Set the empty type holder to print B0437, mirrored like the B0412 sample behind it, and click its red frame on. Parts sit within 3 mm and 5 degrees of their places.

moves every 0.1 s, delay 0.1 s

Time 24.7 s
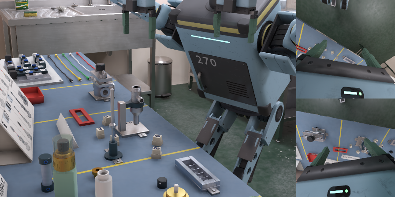C520 R497571596500600499572500430110e464534663 L571566559500600499572500431110e632535517

hold
R500497500e496507495 L500497500e496503497
R501489500e492516487 L501490501e490504493
R500481500499500501500e492516482 L500482501e487500493
R500475500e496511482 L500476500499500500500e487495495
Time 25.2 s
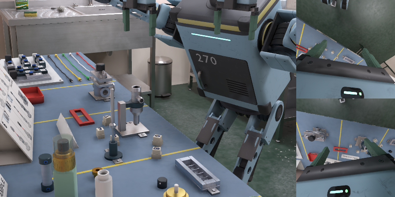C520 R498566596499600498572500430110e461538659 L571561560500600499572500431110e628535516

R501476500e499505484 L500477500e489492497
R501479501e501499489 L501478500e492490498
R500480500e502490495 L500480500e494489499
R499483499e502486500 L499483500e495490499
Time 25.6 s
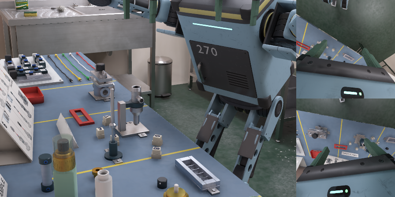C520 R498555596499600498572500430110e461537654 L572551560500600498572499431110e624531515

R499489499e502486502 L499488500e496493498
R499497499501500499500e500492503 L499496499501500500500e497499498
Le497504498
hold
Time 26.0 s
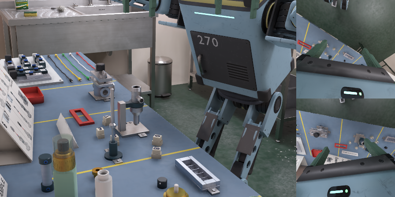C520 R497553596500600499571500430110e462534655 L571548559500600499572500431110e623530514

hold
hold
hold
B506498491
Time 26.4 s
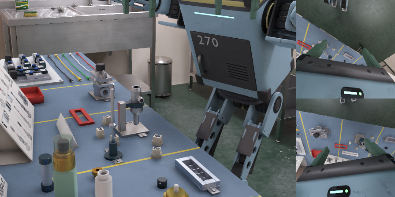C520 R497553596500600499571500430110e462534655 L571548560499600499572500431110e622530514

R500500500 B518493475
B530487458
B539483446
L495501499 B544481438
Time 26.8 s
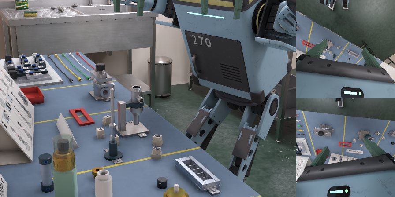C520 R481553602500600499563500422110e452534665 L550548558499600499564500423110e596530507

B545481437
B540483443
B531487456
B520492472
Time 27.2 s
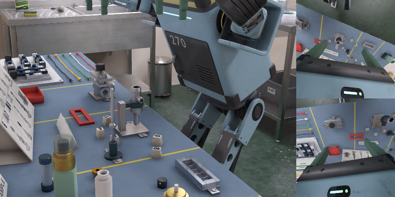C520 R456553615500600499549499413110e439534682 L516548559500600499550500413110e554530502

B508497489
hold
hold
hold
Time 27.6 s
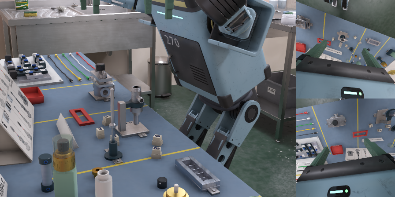C520 R455553617499600499547500412110e438534684 L515548560499600499548500412110e549530502

hold
hold
hold
hold
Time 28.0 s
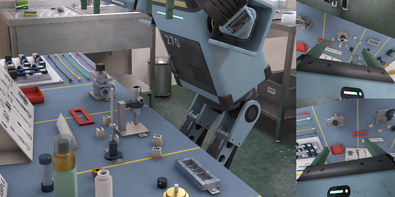C520 R454553617500600499547500412110e438534684 L514548560499600499548500412110e549530502

R493500510e501494516 L492511501500504500460e500500500
R484500522e503488532 L481525502501508499460e501499500
R478500530e506486543 L473536504501514498460e497497502
R476500534e509486546 L468542504501520497460e491497504
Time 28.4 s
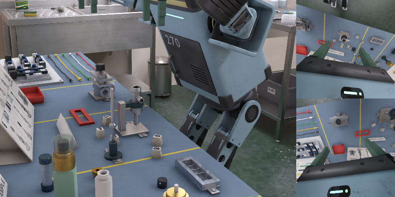C520 R448553627499600499547500412110e439530696 L505560562502600500533499406067e549530502

R475499536e512486545 L467546503501526497466e480510505
R475500535e512492540 L467548502501530496500e470523504
R477500530e511495533 L467550502501533495500e467529508
R482500524e508498524 L468550502500534495500
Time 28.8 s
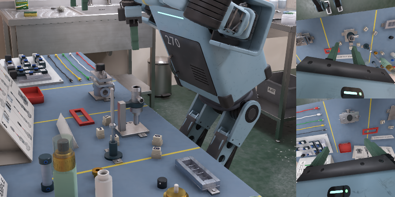C520 R439553641500600499547499412110e445526713 L492578563509600499494500400040e537537505

R490499514e504501513 L470550502499534496500
R497500505e502499504 L471550502499534496500
L473552501498532496500
L475552501498529497500
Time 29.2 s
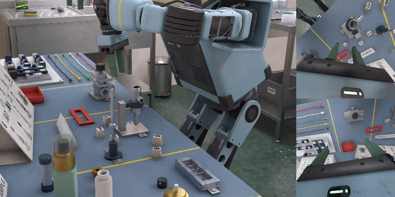C520 R436553645499600499547500412110e447525716 L479601564514599491446500416040e524550512

L479550501498524498500
L484546501498519498500
L490538500498514499500e491516509
L495530500499508500500e495511505
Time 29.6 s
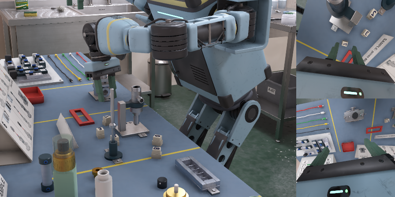C520 R436553645499600499547500412110e447525716 L472621565514598484424500435040e518560518

L498521500500504500500
L500515500
L500508500
L500504500
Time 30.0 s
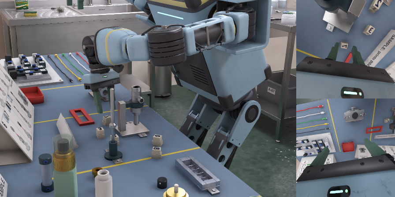C520 R436553645499600499547500412110e447526716 L472628565513598484421500438040e518563519

hold
hold
L500500500
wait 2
L500503502
L501507503500499501500
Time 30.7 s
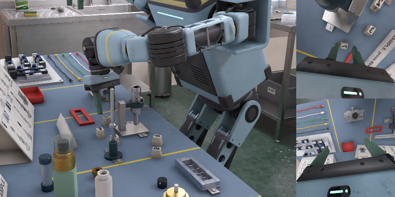C520 R437553645499600499547500412110e447526716 L472629565513598484422500438040e517563519

L501511503
L500513501500500500500
L500512500
L500508500
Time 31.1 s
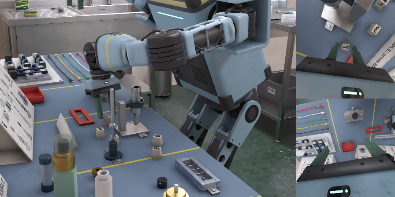C520 R436553645499600499547500412110e447526716 L472634566513598484422500438040e517566519

L500504500
hold
hold
L500500500500500500460
hold
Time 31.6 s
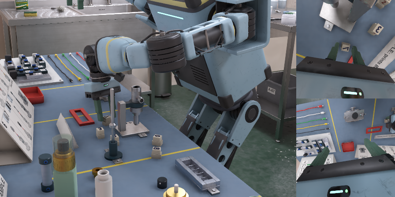C520 R436553645499600499547500412110e447526716 L472635566513598484422500438040e517567520

hold
hold
L500498500
L500486500
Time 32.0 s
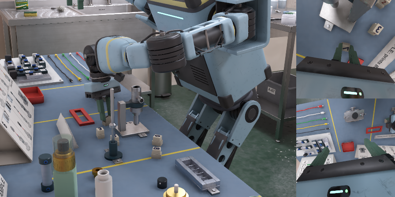C520 R436553645499600499547500412110e447526716 L472634566513598484422500438021e517567519

L500470499
L503454495e504473494
L507445490500501500500e509467490
L514445482500502500500
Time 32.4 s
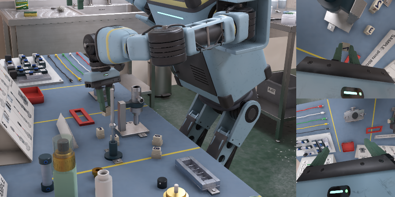C520 R436553645499600499547500412110e447525716 L473619564512598484422499438021e520556516

L522451473500503499500
L528458464500503499500e536470476
L533466459500503499500e546469474
L536475455500503500500e551482475
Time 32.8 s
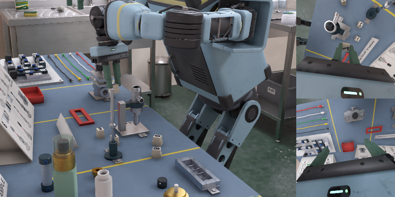C520 R436553645499600499547500412110e447526716 L482599551512598483419500441021e535544505

L538482453500503500500e556493476
L539489452500503499500
L539492452499504499500
L536496455499504499500
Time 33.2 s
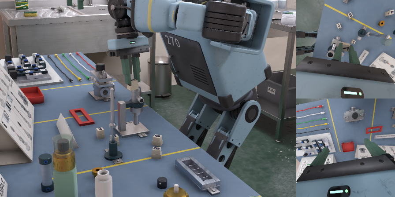C520 R436553645499600499547500412110e447526716 L498592529511598483416500446021e560544495

L534498458500503500500
L535501457500503500500
L537503453499503500500e554508500
L539506451499503499500e552509504
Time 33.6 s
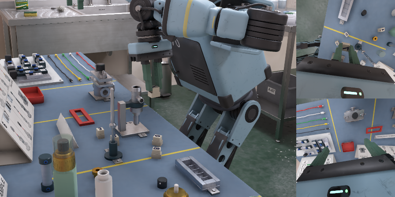C520 R436553645499600499547500412110e447526716 L513591509510598482413500450021e583548492

L539509452500504499500e549511507
L539514453500504500500
L537519454499503500500
L535528457499503499500
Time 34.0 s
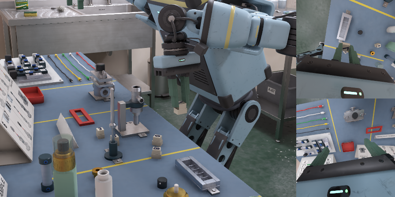C520 R436553645499600499547500412110e447525716 L529596487509598482411500455021e603553496

L531535461500503500500
L524540471500502500500
L516542481499502500500
L508536491
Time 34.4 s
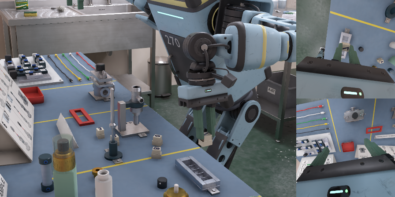C520 R437553645499600499547500412110e447525716 L540612472509598482409500458021e611557499

L503528496
L500519499
L499512500
L500506500
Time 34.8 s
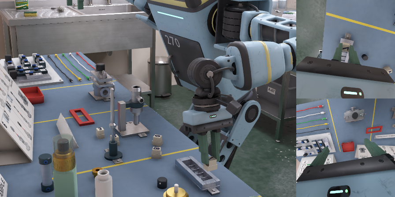C520 R436553645499600499547500412110e447525716 L542624470509598481409500459021e611557498

hold
hold
hold
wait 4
L496500503500501500500
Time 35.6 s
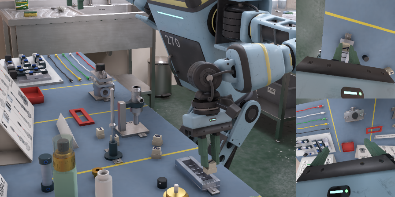C520 R436553645499600499547500412110e447525716 L542625470509598481409500459021e611557498

L492501504
L494505503
L498508501
L500510500
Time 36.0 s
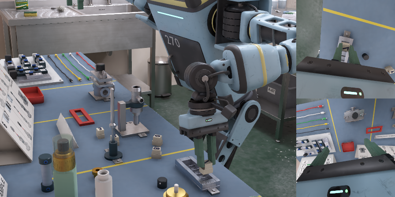C520 R436553645499600499547500412110e447525716 L539627471508598481409500459021e609558498

L500510500
L500510500
L500509500
L500508500
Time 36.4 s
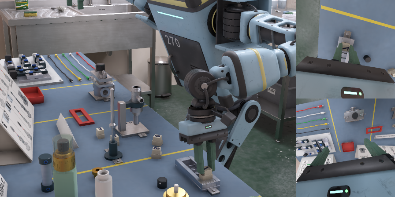C520 R436553645499600499547500412110e447525716 L540631471508598481409500459021e609558497

L500507500
L500504500
hold
hold
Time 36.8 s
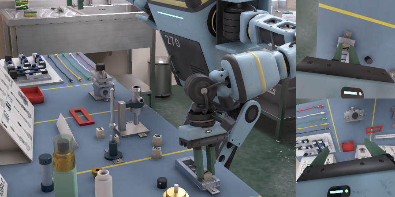C520 R436553645499600499547500412110e447525716 L539633471508598481409500459021e608558497

L500500500500500500519
hold
hold
hold
L500493500
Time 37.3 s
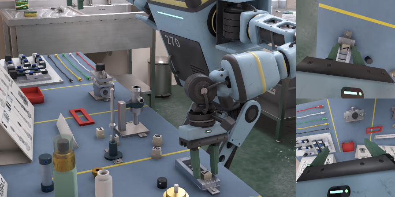C520 R436553645499600499547500412110e447525716 L539633471508598481409500459040e608558497

L499481500501499500500
L488472499503497502500
L471470496505493503500
L455476493508489505500
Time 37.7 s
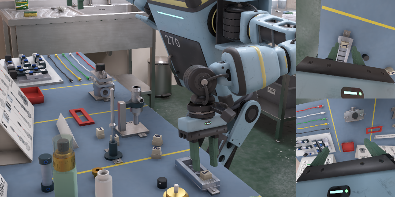C520 R437553645499600499547500412110e447525716 L536624471507599484410500456040e605557496

L444485491511485507500e453494486
L443493492512483508500e451494489
L447496492510484509500
L448501492509484510500
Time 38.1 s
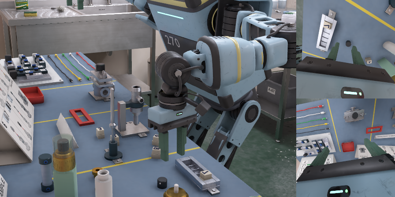C520 R436553645499600499547500412110e447525716 L510617468497600504424500435040e584556492

L443502491510483511500
L441504490509484512500
L445507490506486510500e455507503
L456511492504490508500e462507505
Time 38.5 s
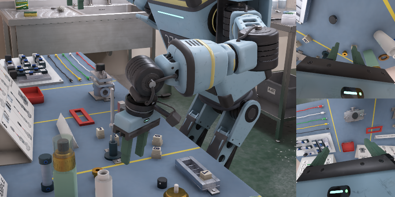C520 R436553645499600499547500412110e447525716 L485619466480597515441501419040e564559493

L469514494502494506500
L483516496501496503500
L494516498
L499511499
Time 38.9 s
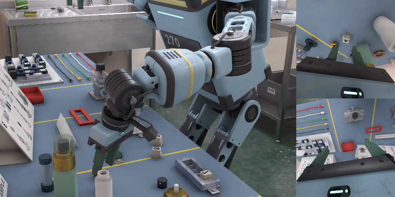C520 R436553645499600499547500412110e447525716 L475624464474595517447501415040e555563496

L501506499
L500502500
hold
hold
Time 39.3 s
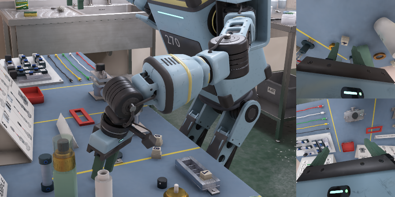C520 R436553645499600499547500412110e447525716 L475627464474595517446500416040e555564496

hold
L499502502
L497504504500499500500
L497507504
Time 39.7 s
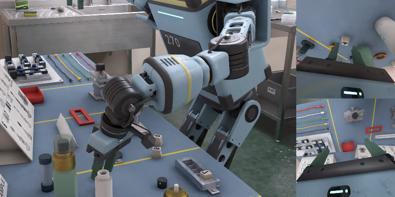C520 R437553645499600499547500412110e447525716 L475628465474595516447500415040e555564496

L498509503
L499511502
L500512501
L500509500
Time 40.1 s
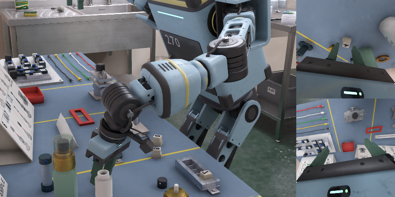C520 R436553645499600499547500412110e447525716 L474633466474595516447500415040e554566496

L500506500
L500504500
hold
hold
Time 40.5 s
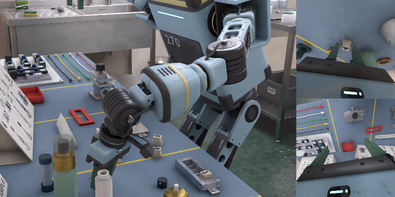C520 R436553645499600499547500412110e447525716 L474634466474595516447500415040e554567497

hold
L500499500500500500460
hold
hold
hold
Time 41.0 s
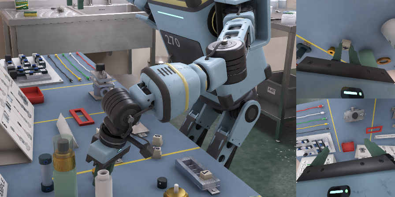C520 R436553645499600499547500412110e447525716 L474634466474595516447500415021e554567497

hold
hold
L500493500
L500479500
L507467503500503500500
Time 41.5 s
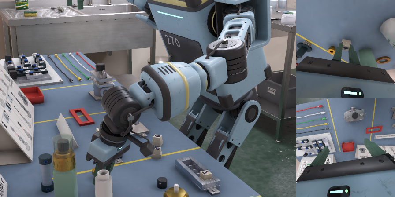C520 R436553645499600499547500412110e447525716 L474630466474595516447500415021e555565496

L520461507500507500500e528479492
L535465510500511500500e542481492
L550479515501514500500e552489494
L558491518501517500500e557495498
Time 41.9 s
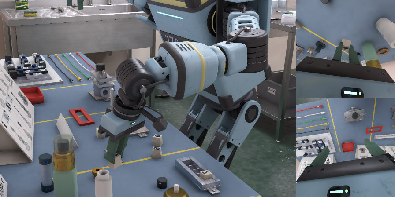C520 R436553645499600499547500412110e447525716 L492616471477595520433499426021e572558492

L561497519501519500500e558497503
L561499520501519500500
L561500520501519500500
L558503518501517499500
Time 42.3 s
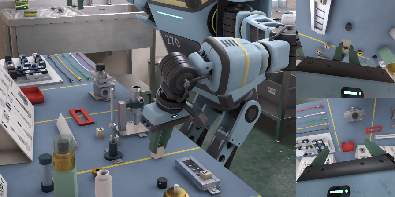C520 R436553645499600499547500412110e447526716 L519616478483595526415499448021e597557494

L552506516501514499500
L540511513501510500500
L526516508501506500500
L514516504
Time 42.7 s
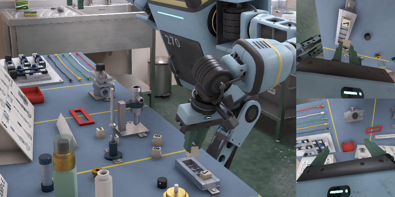C520 R437553645499600499547500412110e447525716 L534620482487595528409500459021e611557498

L505513502500501499500
L501509500
hold
hold
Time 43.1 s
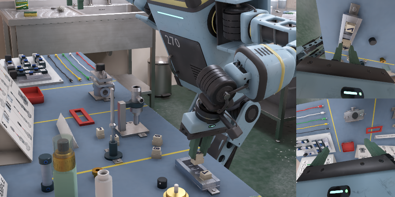C520 R436553645499600499547500412110e447525716 L535624482488595528409500460021e611558498

hold
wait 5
L500505500
L499509501
L500511501
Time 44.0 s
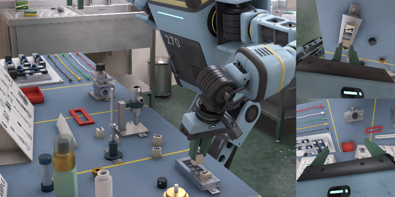C520 R436553645499600499547500412110e447525716 L535626482488595528409500459021e611558498

L500511500
L500510500
L500509500
L500508500
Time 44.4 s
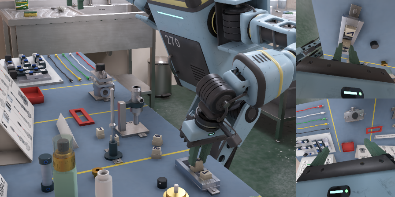C520 R436553645499600499547500412110e447525716 L535630482488595528409500459021e610559498

L500507500
L500504500
hold
hold
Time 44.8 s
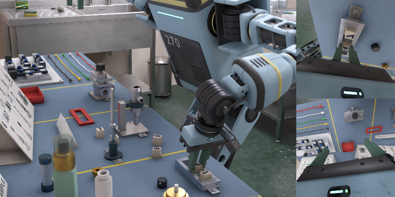C520 R436553645499600499547500412110e447525716 L535632482488595528409500459021e609559498

L500501500500500500519
hold
hold
hold
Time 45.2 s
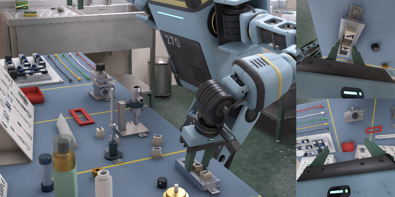C520 R436553645499600499547500412110e447525716 L535633482488595528409500459040e609559498

L500492500
L499479500499501500500
L491471508497506499500
L480472520494513497500
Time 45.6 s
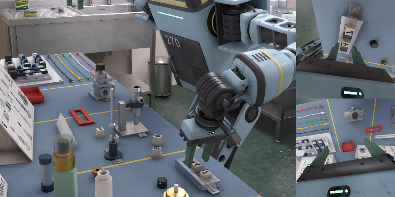C520 R437553645499600499547500412110e447525716 L534625484489596527407500463040e610558498

L470479529490518497500
L465489533488521497500e472499489
L464498535488522497500e464498488
L463503535488521498500
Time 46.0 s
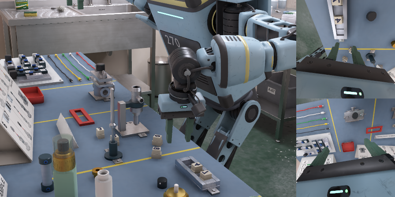C520 R436553645499600499547500412110e447525716 L520619498499599511400500492040e598557494

L468508530490516500500
L477512522494511500500
L487515513497506500500
L495515505
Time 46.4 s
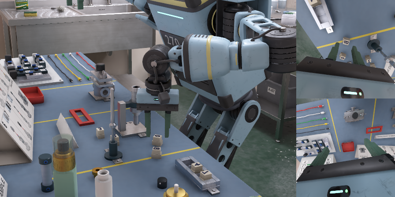C520 R436553645499600499547500412110e447525716 L510624509500600500401500510040e585559492

L499511501
L500506500
L500502500
L500501500
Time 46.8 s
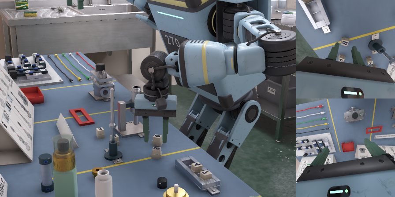C520 R436553645499600499547500412110e447525716 L510627509500600500401500511040e584560492

hold
hold
hold
L502505498500501500500
L503510497
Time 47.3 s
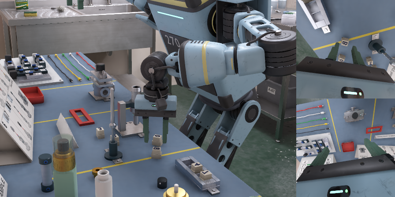C520 R436553645499600499547500412110e447525716 L510629508500600500401500511040e585560492

L502514498
L501514500
L500512500
L500508500
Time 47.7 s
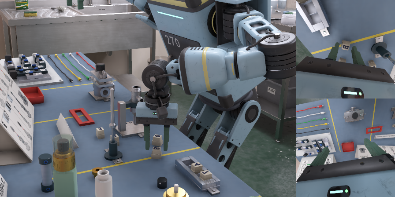C520 R436553645499600499547500412110e447525716 L510635508500600500401500511040e585562492

L500504500
hold
hold
hold
L500500500500500500460
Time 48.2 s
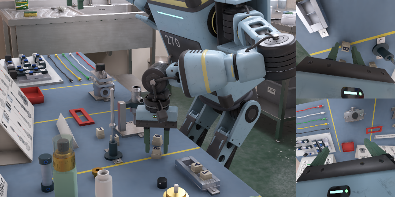C520 R436553645499600499547500412110e447525716 L510635508500600500401500511040e584563492

hold
hold
hold
L500493500500499500500
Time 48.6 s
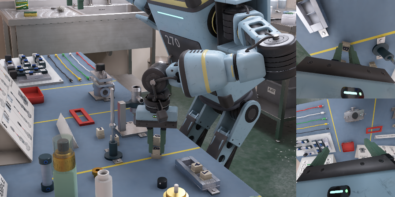C520 R436553645499600499547500412110e447525716 L511635508500600500401500511021e584563492

L500480500500498500500
L500470500500488500500
L501466500500472500500e504488500
L501468499500462500500e504488500
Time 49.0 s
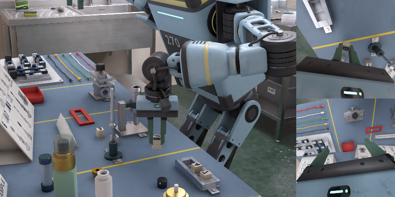C520 R436553645499600499547500412110e447526716 L511624508500600500400500490021e586559492

L502472498500458500500e503493501
L504477497500457500500e505494501
L505480496500457500500e505494501
L506482496500457499500e505495501
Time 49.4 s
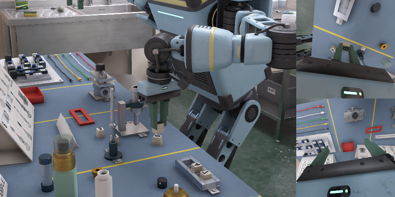C520 R436553645499600499547500412110e447525716 L513612506500600500432500427021e589556493

L507482495500457500500
L509485493500457500500
L510487492500457500500
L511490491500457500500
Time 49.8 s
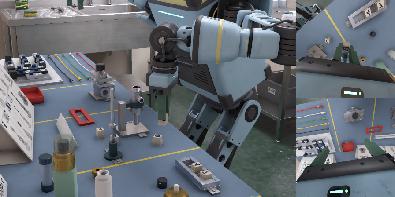C520 R436553645499600499547500412110e447525717 L516605503499600500491500400021e593555493

L512493490500457500500
L514497490500457499500
L515499490500457499500
L514502489500457500500
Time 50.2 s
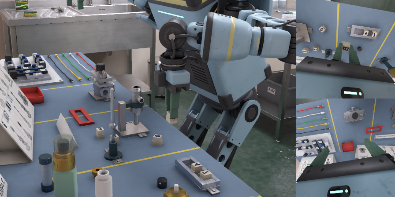C520 R436553645499600499547500412110e447525717 L522604499500600500546500411021e599555494

L514505489499457500500
L514508490499457500500
L513511491500457500500
L511516492500457500500
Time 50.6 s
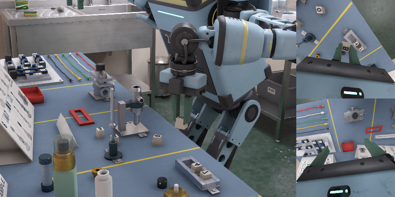C520 R436553645499600499547500412110e447525717 L528608494500600500594500466021e605556496

L508519493499458500500
L507521495499460500500
L505523497500463500500
L503522498500469500500
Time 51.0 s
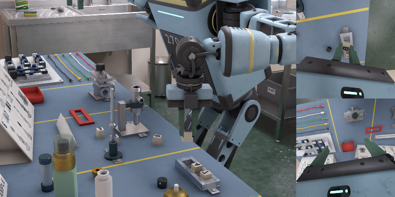C520 R436553645499600499547500412110e447525717 L530618492500600500597500523021e607557497

L501519499500477500500
L501516500500486500500
L501513500
L500508500
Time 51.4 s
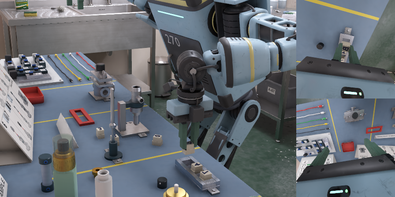C520 R436553645499600499547500412110e447525717 L531625492500600500592500540021e607558497

L500503500500500500500
hold
hold
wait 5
L500505501
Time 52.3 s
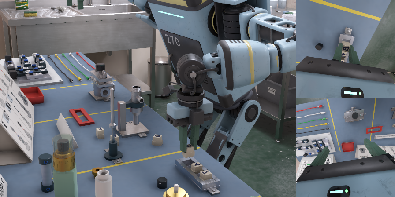C520 R436553645499600499547500412110e447525717 L531625491500600500592500540021e607558497

L500509501500499500500
L500511500
L501510500
L501510500
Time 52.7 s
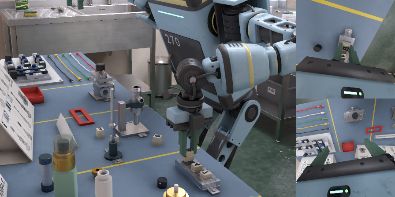C520 R436553645499600499547500412110e447525717 L531629492500600500591500541021e606559497

L500509500
L500509500
L500507500
L500504500
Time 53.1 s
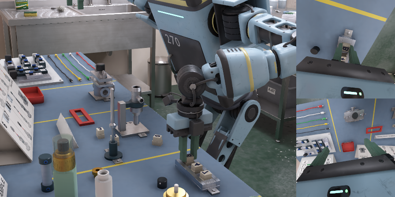C520 R436553645499600499547500412110e447525717 L531633492500600500591500541021e606559497

hold
hold
L500501500500500500519
hold
hold
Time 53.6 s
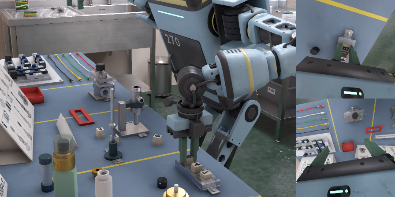C520 R436553645499600499547500412110e447525717 L531633492500600500591500541033e606560497

hold
L499492501500501500500
L498477502500503500500
L493469512500509500500
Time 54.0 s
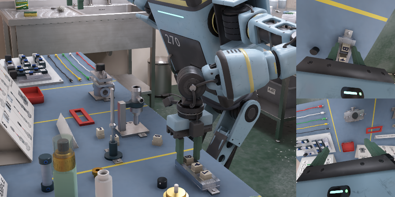C520 R436553645499600499547500412110e447525717 L530629492500600500592500539040e606559497

L483470529500518500500
L475478541500527500500
L472489547500532500500
L471498549501532500500e464504490
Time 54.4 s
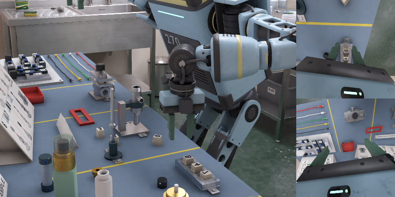C520 R437553645499600499547500412110e447525717 L523620506500600500600500509040e598560494

L471503549501531500500
L475507542500526500500
L482513532500517500500
L490516519501509500500
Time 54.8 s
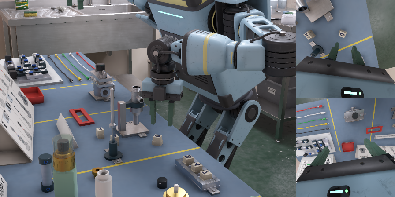C520 R436553645499600499547500412110e447525716 L513622526500600499594500467040e581563492

L496515507
L499511501
L500507500
hold
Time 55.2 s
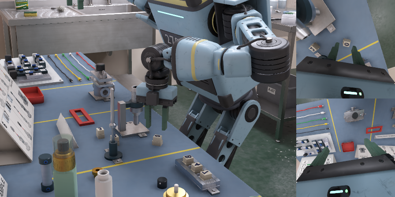C520 R437553645499600499547500412110e447525716 L511627529500600500593500462040e579565492

hold
hold
L502505498
L503511497
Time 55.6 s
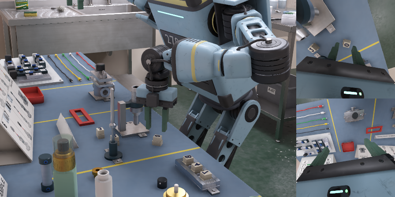C520 R436553645499600499547500412110e447525717 L512629529500600500593500463040e580565493

L502515498
L501515499
L500512500
L500508500
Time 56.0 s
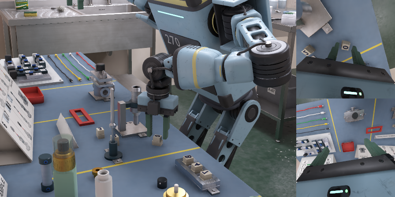C520 R436553645499600499547500412110e447525717 L512635528500600500593500463040e580567493

hold
L500501500
hold
hold
L500500500500499500460
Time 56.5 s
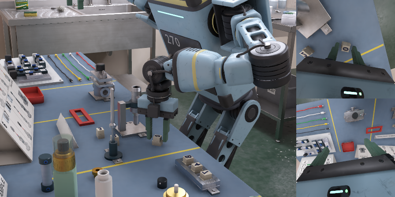C520 R436553645499600499547500412110e447525717 L512635528500600500593500463038e580568493

hold
hold
hold
L500497500
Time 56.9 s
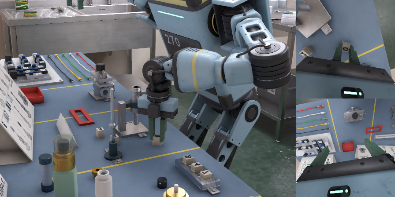C520 R436553645499600499547500412110e447525717 L512636528500600500593500464021e580568493

L500486500500502500500
L501474498500505500500
L505467491500519500500e511483499
L510467482500534500500
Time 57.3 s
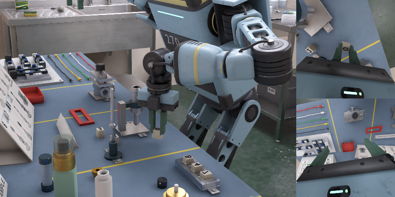C520 R436553645499600499547500412110e447525717 L513624525499600500583500445021e582564492

L513476477500541500500
L515487475500542499500
L514493475500543499500
L513496475500543500500
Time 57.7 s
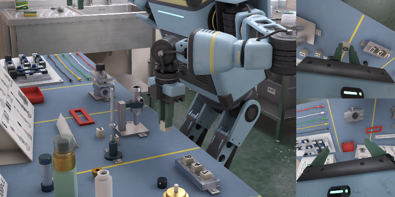C520 R436553645499600499547500412110e447525717 L519618514500600500534500406021e593560493

L513498476500543500500
L514499477500543500500
L514500477500544500500
L513500476500544500500
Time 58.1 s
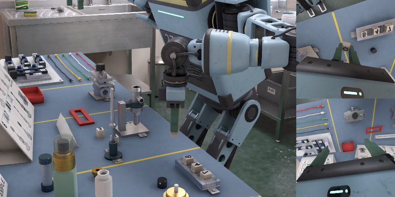C520 R436553645499600499547500412110e447525717 L524618505500600500478500403021e601558495

L514501475500543500500
L515502474500542500500
L515504474500539500500
L514506475500535500500
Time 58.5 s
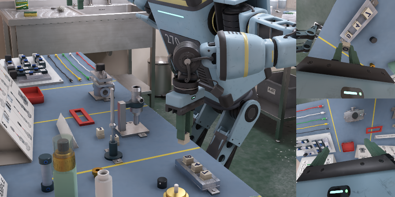C520 R437553645499600499547500412110e447525717 L530619492500600501421500439021e607557497

L512510479499527500500
L509513485499518500500
L505513492500510500500
L501510498
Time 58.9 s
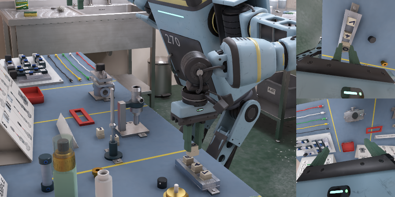C520 R436553645499600499547500412110e447525717 L533624487500600500409500459021e609557498

L500506500
hold
hold
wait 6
L500505500
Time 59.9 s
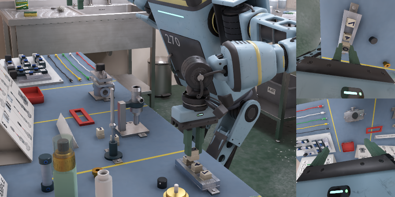C520 R436553645499600499547500412110e447525717 L533625487500600500409500459021e609558498

L499509500
L499511500
L500511500
L500510500
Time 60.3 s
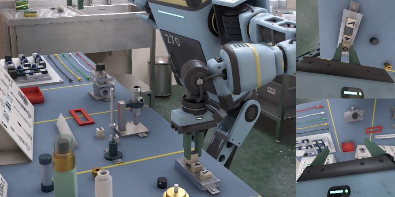C520 R436553645499600499547500412110e447525717 L533630487500600500409500459021e608559497

L500508500
L500508500
L500508500
hold
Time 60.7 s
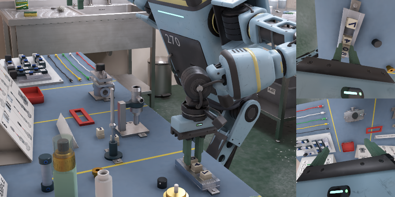C520 R437553645499600499547500412110e447525717 L533633487500600500409500459021e608559497

L500501500
hold
hold
L500500500500500499519
hold
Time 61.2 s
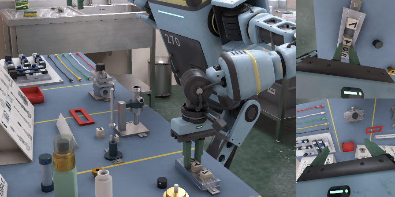C520 R436553645499600499547500412110e447525717 L533634487500600500409500459025e607559497

L500500500500500500500
hold
L500493500
L499479500500499500500
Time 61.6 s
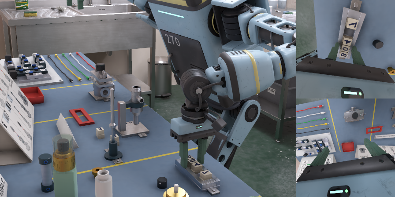C520 R436553645499600499547500412110e447525717 L533632487500600500409500459040e607559497

L496462503500494500500
L490449507500489500500
L481447514500484500500
L471452522500479500500
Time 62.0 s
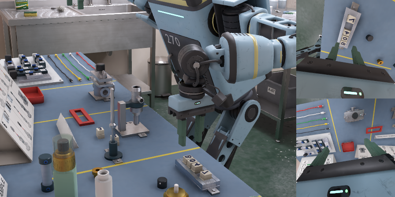C520 R437553645499600499547500412110e447525717 L527610491500600500418500442040e606557497

L462462529500476500500
L455472533500474500500e453500487
L451482536500472500500
L450490537500470500500
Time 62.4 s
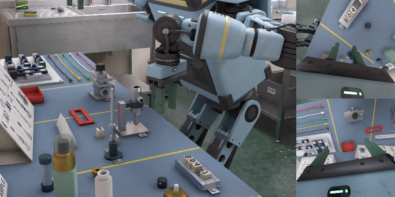C520 R436553645499600499547500412110e447525716 L511599505500600499443499418040e587557492

L453496537501471500500
L457500534500473500500
L456504533500473500500
L453508535500472501500e447503509
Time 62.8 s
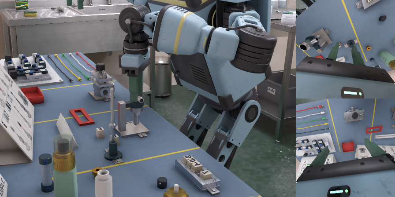C520 R437553645499600499547500412110e447525716 L492599521500600500482500402040e563559494

L452516536500472501500e448504513
L454524535500474500500
L461533530500477500500
L471541523500481501500
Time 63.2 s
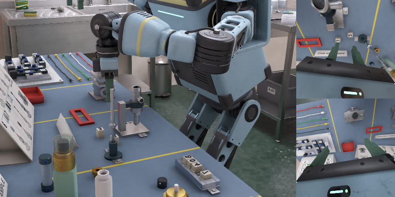C520 R436553645499600499547500412110e447525717 L473608537501600500521500402040e541563501

L482542514500486501500
L492537506500491501500
L497528502500495501500
L500520500
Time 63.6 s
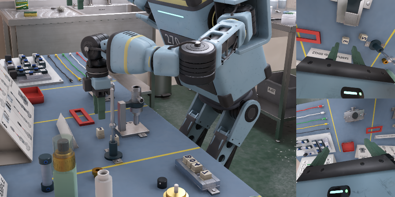C520 R436553645499600499547500412110e447525717 L468624541500600500536500407040e537571505

L501512500500500500500
L500506499
L500503500
hold
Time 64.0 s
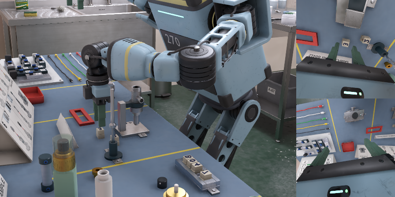C520 R436553645499600499547500412110e447525717 L468628541500600500536500407040e537573506

hold
hold
L500504500
L500509500e500501500
L500514500e500502501
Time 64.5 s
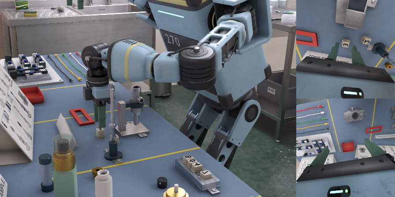C520 R436553645499600499547500412110e447525717 L468630541500600500536500407040e537574506

L500514500
L500512500
L500508500
L500504500
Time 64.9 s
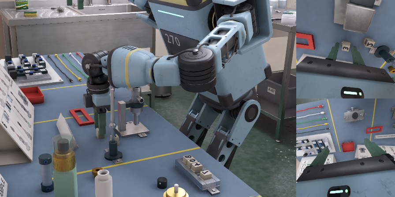C520 R436553645499600499547500412110e447525717 L468635541500600500536500407040e537575506

hold
hold
hold
L500500500500500500460
hold
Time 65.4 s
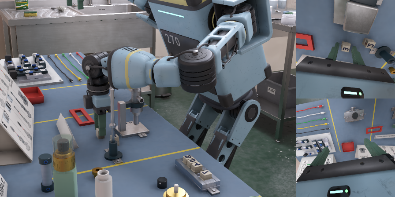C520 R436553645499600499547500412110e447525717 L468635541500600500536500407036e537576506

hold
hold
hold
hold
L500492500
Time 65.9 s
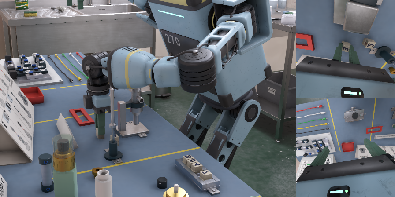C520 R436553645499600499547500412110e447525717 L468635541500600500536500407021e537576506

L500479500
L501464498500503500500
L505451495500508500500
L513447489500513500500
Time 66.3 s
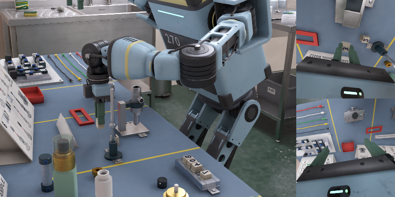C520 R436553645499600499547500412110e447525717 L469620540500600500530500405021e538569504

L522450481500517499500e522474485
L532461472500520499500e533478483
L540474466500523499500e544486483
L544485463501524500500e551492485
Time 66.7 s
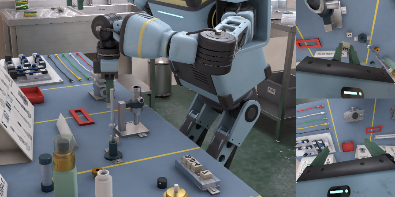C520 R436553645499600499547500412110e447525717 L482603529500600500501500400021e552560497

L546494461501526500500e556495488
R500500500 L546499460500527499500
L546500460499528499500
L547500461500528500500
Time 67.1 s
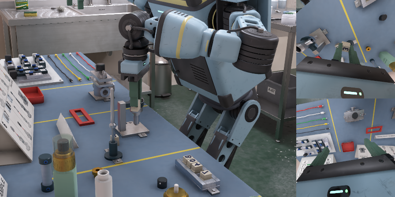C520 R436553645499600499547500412110e447525717 L503602508500600500456500410021e576559492

L547500461500527500500
L547501461500527499500
L546503460500526499500
L545509462500524500500
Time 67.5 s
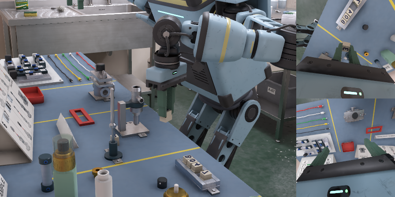C520 R437553645499600499547500412110e447525717 L521602492500600500428500430021e598557494

L543518464500522500500
L537528470500519500500
L526536478499515500500
L515536487499511500500
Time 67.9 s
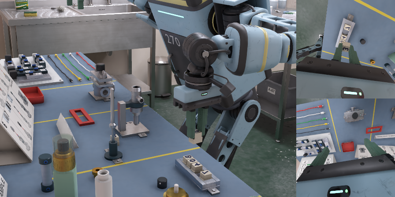C520 R437553645499600499547500412110e447525717 L536614478500600500412500453021e611556498

L506529494500507500500
L502522499500504500500
L501515500
L500509500
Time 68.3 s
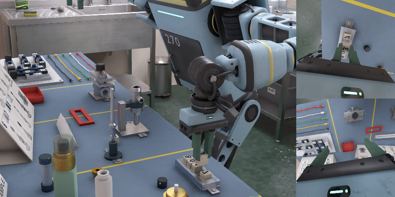C520 R436553645499600499547500412110e447525717 L537625477500600500408500460021e611557498

hold
hold
hold
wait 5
L500504500
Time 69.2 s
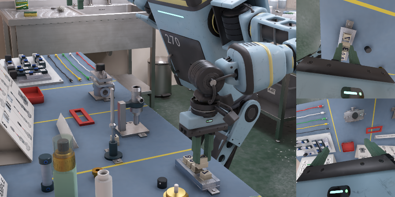C520 R436553645499600499547500412110e447525717 L537625477500600500408500460021e611557498

L500509500
L501511500
L500511499
L500510500
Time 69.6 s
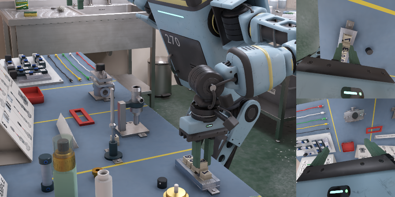C520 R436553645499600499547500412110e447525717 L537630476500600500409500460021e610558498

L500509500
L500508500
L500507500
L500504500
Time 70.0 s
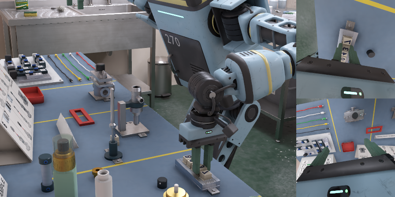C520 R436553645499600499547500412110e447525717 L537633476500600500408500460021e609559498

hold
hold
L500500500500500500540
L500500500500500500540
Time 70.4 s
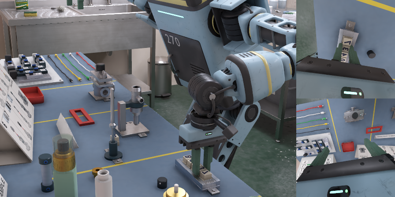C520 R436553645499600499547500412110e447525717 L537633476500600500409500460029e609559498

L500500500500500500540
L500500500500500500527
hold
hold
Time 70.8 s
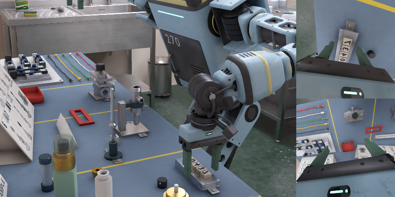C520 R436553645499600499547500412110e447525717 L537634476500600500409500460070e609559498

L500498500
L500486500
L498472501
L493458507
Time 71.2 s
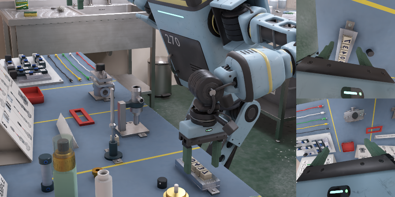C520 R436553645499600499547500412110e447525717 L537627477500600500409500460070e610558498

L486450514
L477453524
L469461532e478499490
L464469537e471500489
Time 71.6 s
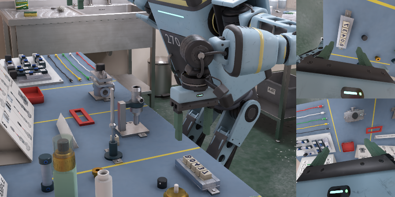C520 R437553645499600499547500412110e447525717 L526605489500600500408500460070e605557496

L461475540e462499488
L459483543
L458487543
L458492544
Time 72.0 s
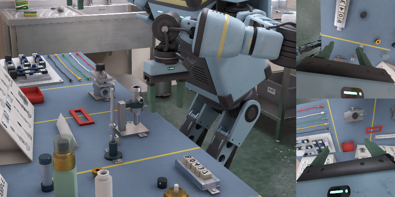C520 R436553645499600499547500412110e447525716 L512599506500600499408500460070e587557492

L457495544
L458496544
L460498542e446499505
L462500541e449498508
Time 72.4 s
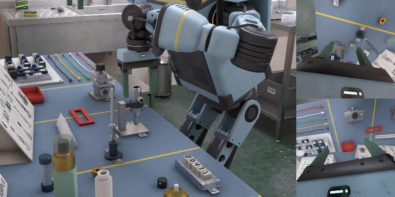C520 R436553645499600499547500412110e447525716 L495597526501600499408500460070e563558493

L462501540
L461504541
L459504543
L458507544
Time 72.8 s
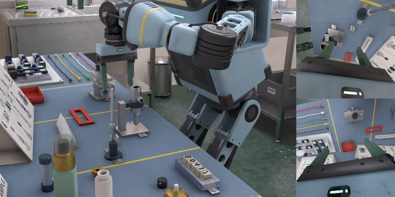C520 R436553645499600499547500412110e447525716 L478598545501600500408500460070e540558502

L458510544e452502528
L459515543e455502531
L460518542
L462526540
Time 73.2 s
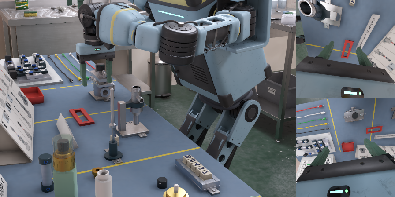C520 R436553645499600499547500412110e447525716 L459605567501600500408501460070e520560516

L465532537
L473539528
L481542520
L489539510
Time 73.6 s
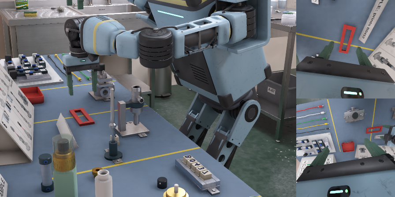C520 R436553645499600499547500412110e447525717 L449620579501600500408501460070e510568531

L495532504e499513506
L499523501
L500515500
L500509499
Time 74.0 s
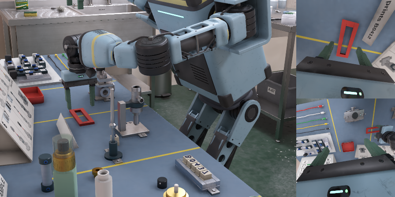C520 R436553645499600499547500412110e447525717 L448631580500600500408500460070e509573533

L500504499
hold
hold
L500505501
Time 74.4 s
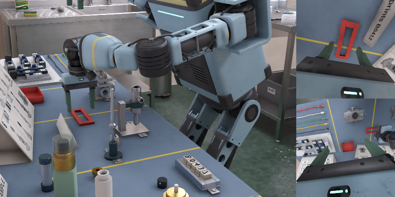C520 R436553645499600499547500412110e447525717 L448632580500600500408500460070e509574533

L500511501
L500515501
L500515500
L500511500
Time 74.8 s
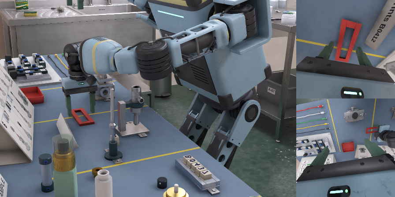C520 R436553645499600499547500412110e447525717 L448637580500600500409500460070e510577534

L500508500
L500504500
hold
hold
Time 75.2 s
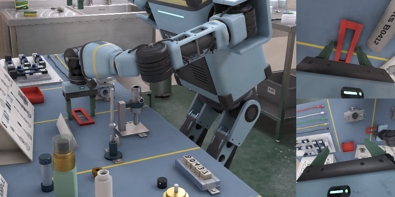C520 R437553645499600499547500412110e447525717 L448639580500600500408500460070e510578534

L500500500500500500460
L500500500500500500460
L500500500500500500460
L500500500500500500460
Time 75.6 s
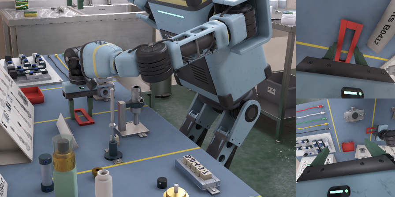C520 R436553645499600499547500412110e447525717 L448639580500600500409500460051e510578534

L500500500500500500490
L500500500500500500490
L500493500500500500490
L500479500
L501462498
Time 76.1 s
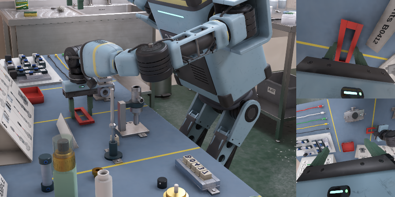C520 R436553645499600499547500412110e447525717 L448633580500600500408500460051e510576533

L506450494e502473488
L512445486e507470481
L520447478e515473474
L528455471e524479469
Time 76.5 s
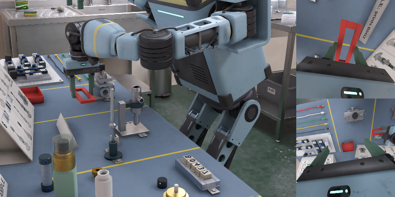C520 R436553645499600499547500412110e447525717 L454610573499600500408499460051e513564525

L534462465e531483466
L538472460e537488465
L541480457e543492465
L542484456
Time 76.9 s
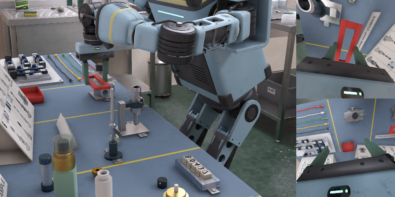C520 R436553645499600499547500412110e447525717 L468599557499600500408499460051e528558509

L543489456
L543492456
L543496456
L542498457
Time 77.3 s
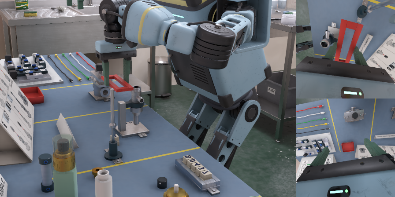C520 R436553645499600499547500412110e447525717 L488595534499600500408499460051e551558497

L539500460e553497488
L538502460e553496492
L541503458
L543505456
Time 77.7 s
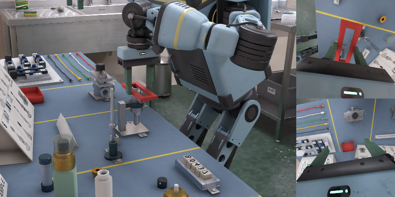C520 R436553645499600499547500412110e447525717 L503596518500600500408500460051e575557492

L543508456
L543512456
L542516457
L540523459
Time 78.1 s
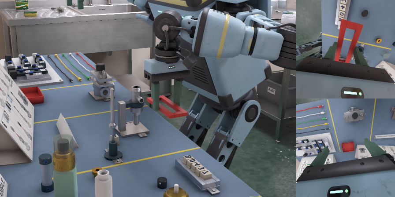C520 R436553645499600499547500412110e447525717 L523603495500600500408500460051e598557494

L537531462
L531537468
L523540478
L514538487
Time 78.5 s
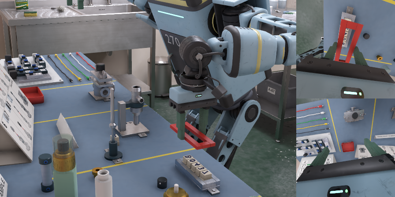C520 R437553645499600499547500412110e447525717 L533617483500600500408500460051e610557498

L506532493
L502523498
L500515500
L500508500
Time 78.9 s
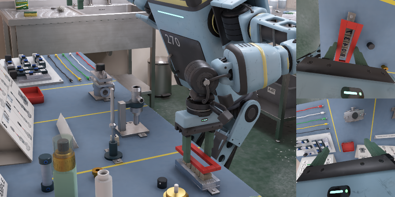C520 R436553645499600499547500412110e447525717 L535628481500600500408500460051e610558498

L500503500
hold
hold
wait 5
L500502500500500499500
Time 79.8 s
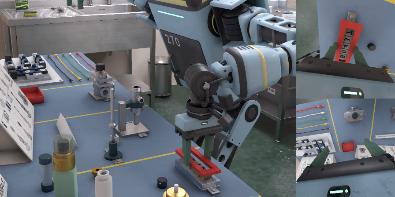C520 R436553645499600499547500412110e447525717 L535629481500600500409500460051e610558498

L500504500
L500506501
L500507501
L500508500
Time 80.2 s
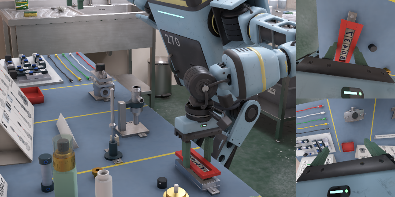C520 R436553645499600499547500412110e447525717 L535631482501600500409501460051e609559498

L500507499
L500506500
L500504500
L500502500
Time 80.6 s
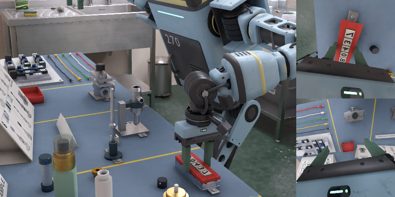C520 R436553645499600499547500412110e447525717 L535634481500600500409500460051e608559497

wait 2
L500504500
L500507500
L501510500
L501513500
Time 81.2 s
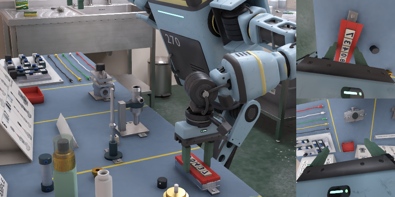C520 R437553645499600499547500412110e447525717 L535634482500600500409500460051e608559498

L500513500
L500514500
L500511500
L500507500
L500503500
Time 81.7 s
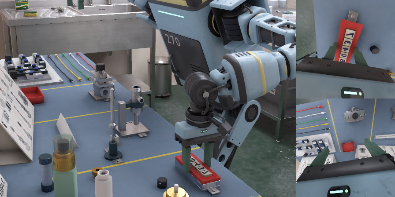C520 R437553645499600499547500412110e447525717 L535634482500600500409500460051e608560498

L500501500
L500500500
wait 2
L500500500500500499509
hold
L500498500
L500497500
L500495500
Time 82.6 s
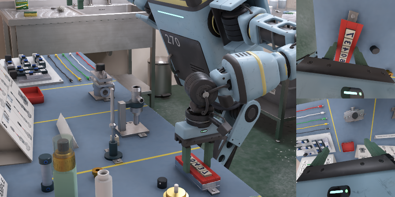C520 R436553644499600499547500412110e447525717 L535634482500600500409500460051e609559498

hold
L500495500500500498509
L500495500500500499509
L500496500500500500509
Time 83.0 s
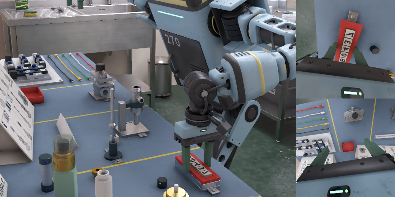C520 R436553644499600499547500412110e447525717 L535633481501600500409501460052e608560497

L500498500500500500509
hold
hold
L500499500500500501518
hold
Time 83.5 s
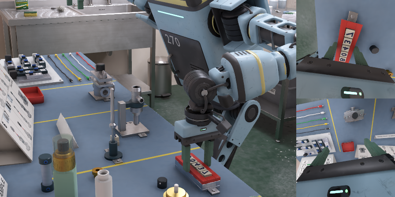C520 R436553645499600499547500412110e447525716 L535633481501600500409501460059e608559498

hold
hold
L500494500
L500482500
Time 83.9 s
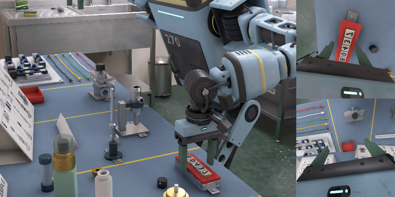C520 R436553645499600499547500412110e447525717 L535632481500600500409500460070e609559498

L500469500
L499457501
L499450500
L499447500
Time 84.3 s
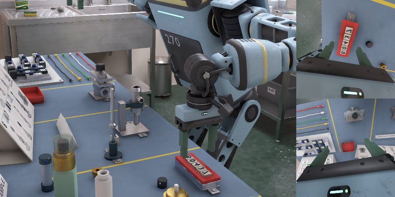C520 R437553645499600499547500412110e447525717 L535617482500600500409500460070e611556498

L499451500
L500458500
L500471500
L500487500
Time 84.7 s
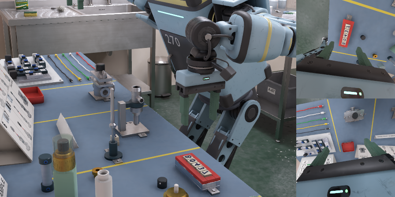C520 R436553645499600499547500412110e447525717 L535596482500600500408500460070e610555498

hold
hold
hold
hold
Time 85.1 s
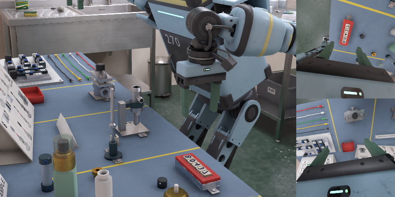C520 R436553645499600499547500412110e447525716 L535595482500600500408500460070e609555498

hold
hold
hold
hold
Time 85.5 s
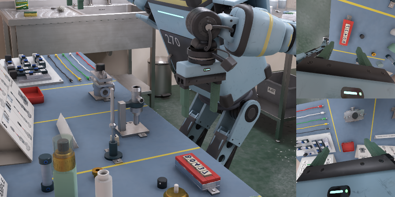C520 R436553645499600499547500412110e447525717 L535595481500600500408500460070e609555498

hold
hold
hold
hold
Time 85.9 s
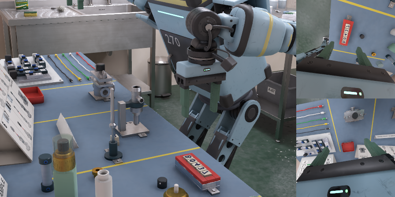C520 R436553645499600499547500412110e447525717 L535595481500600500408500460070e609555498

done
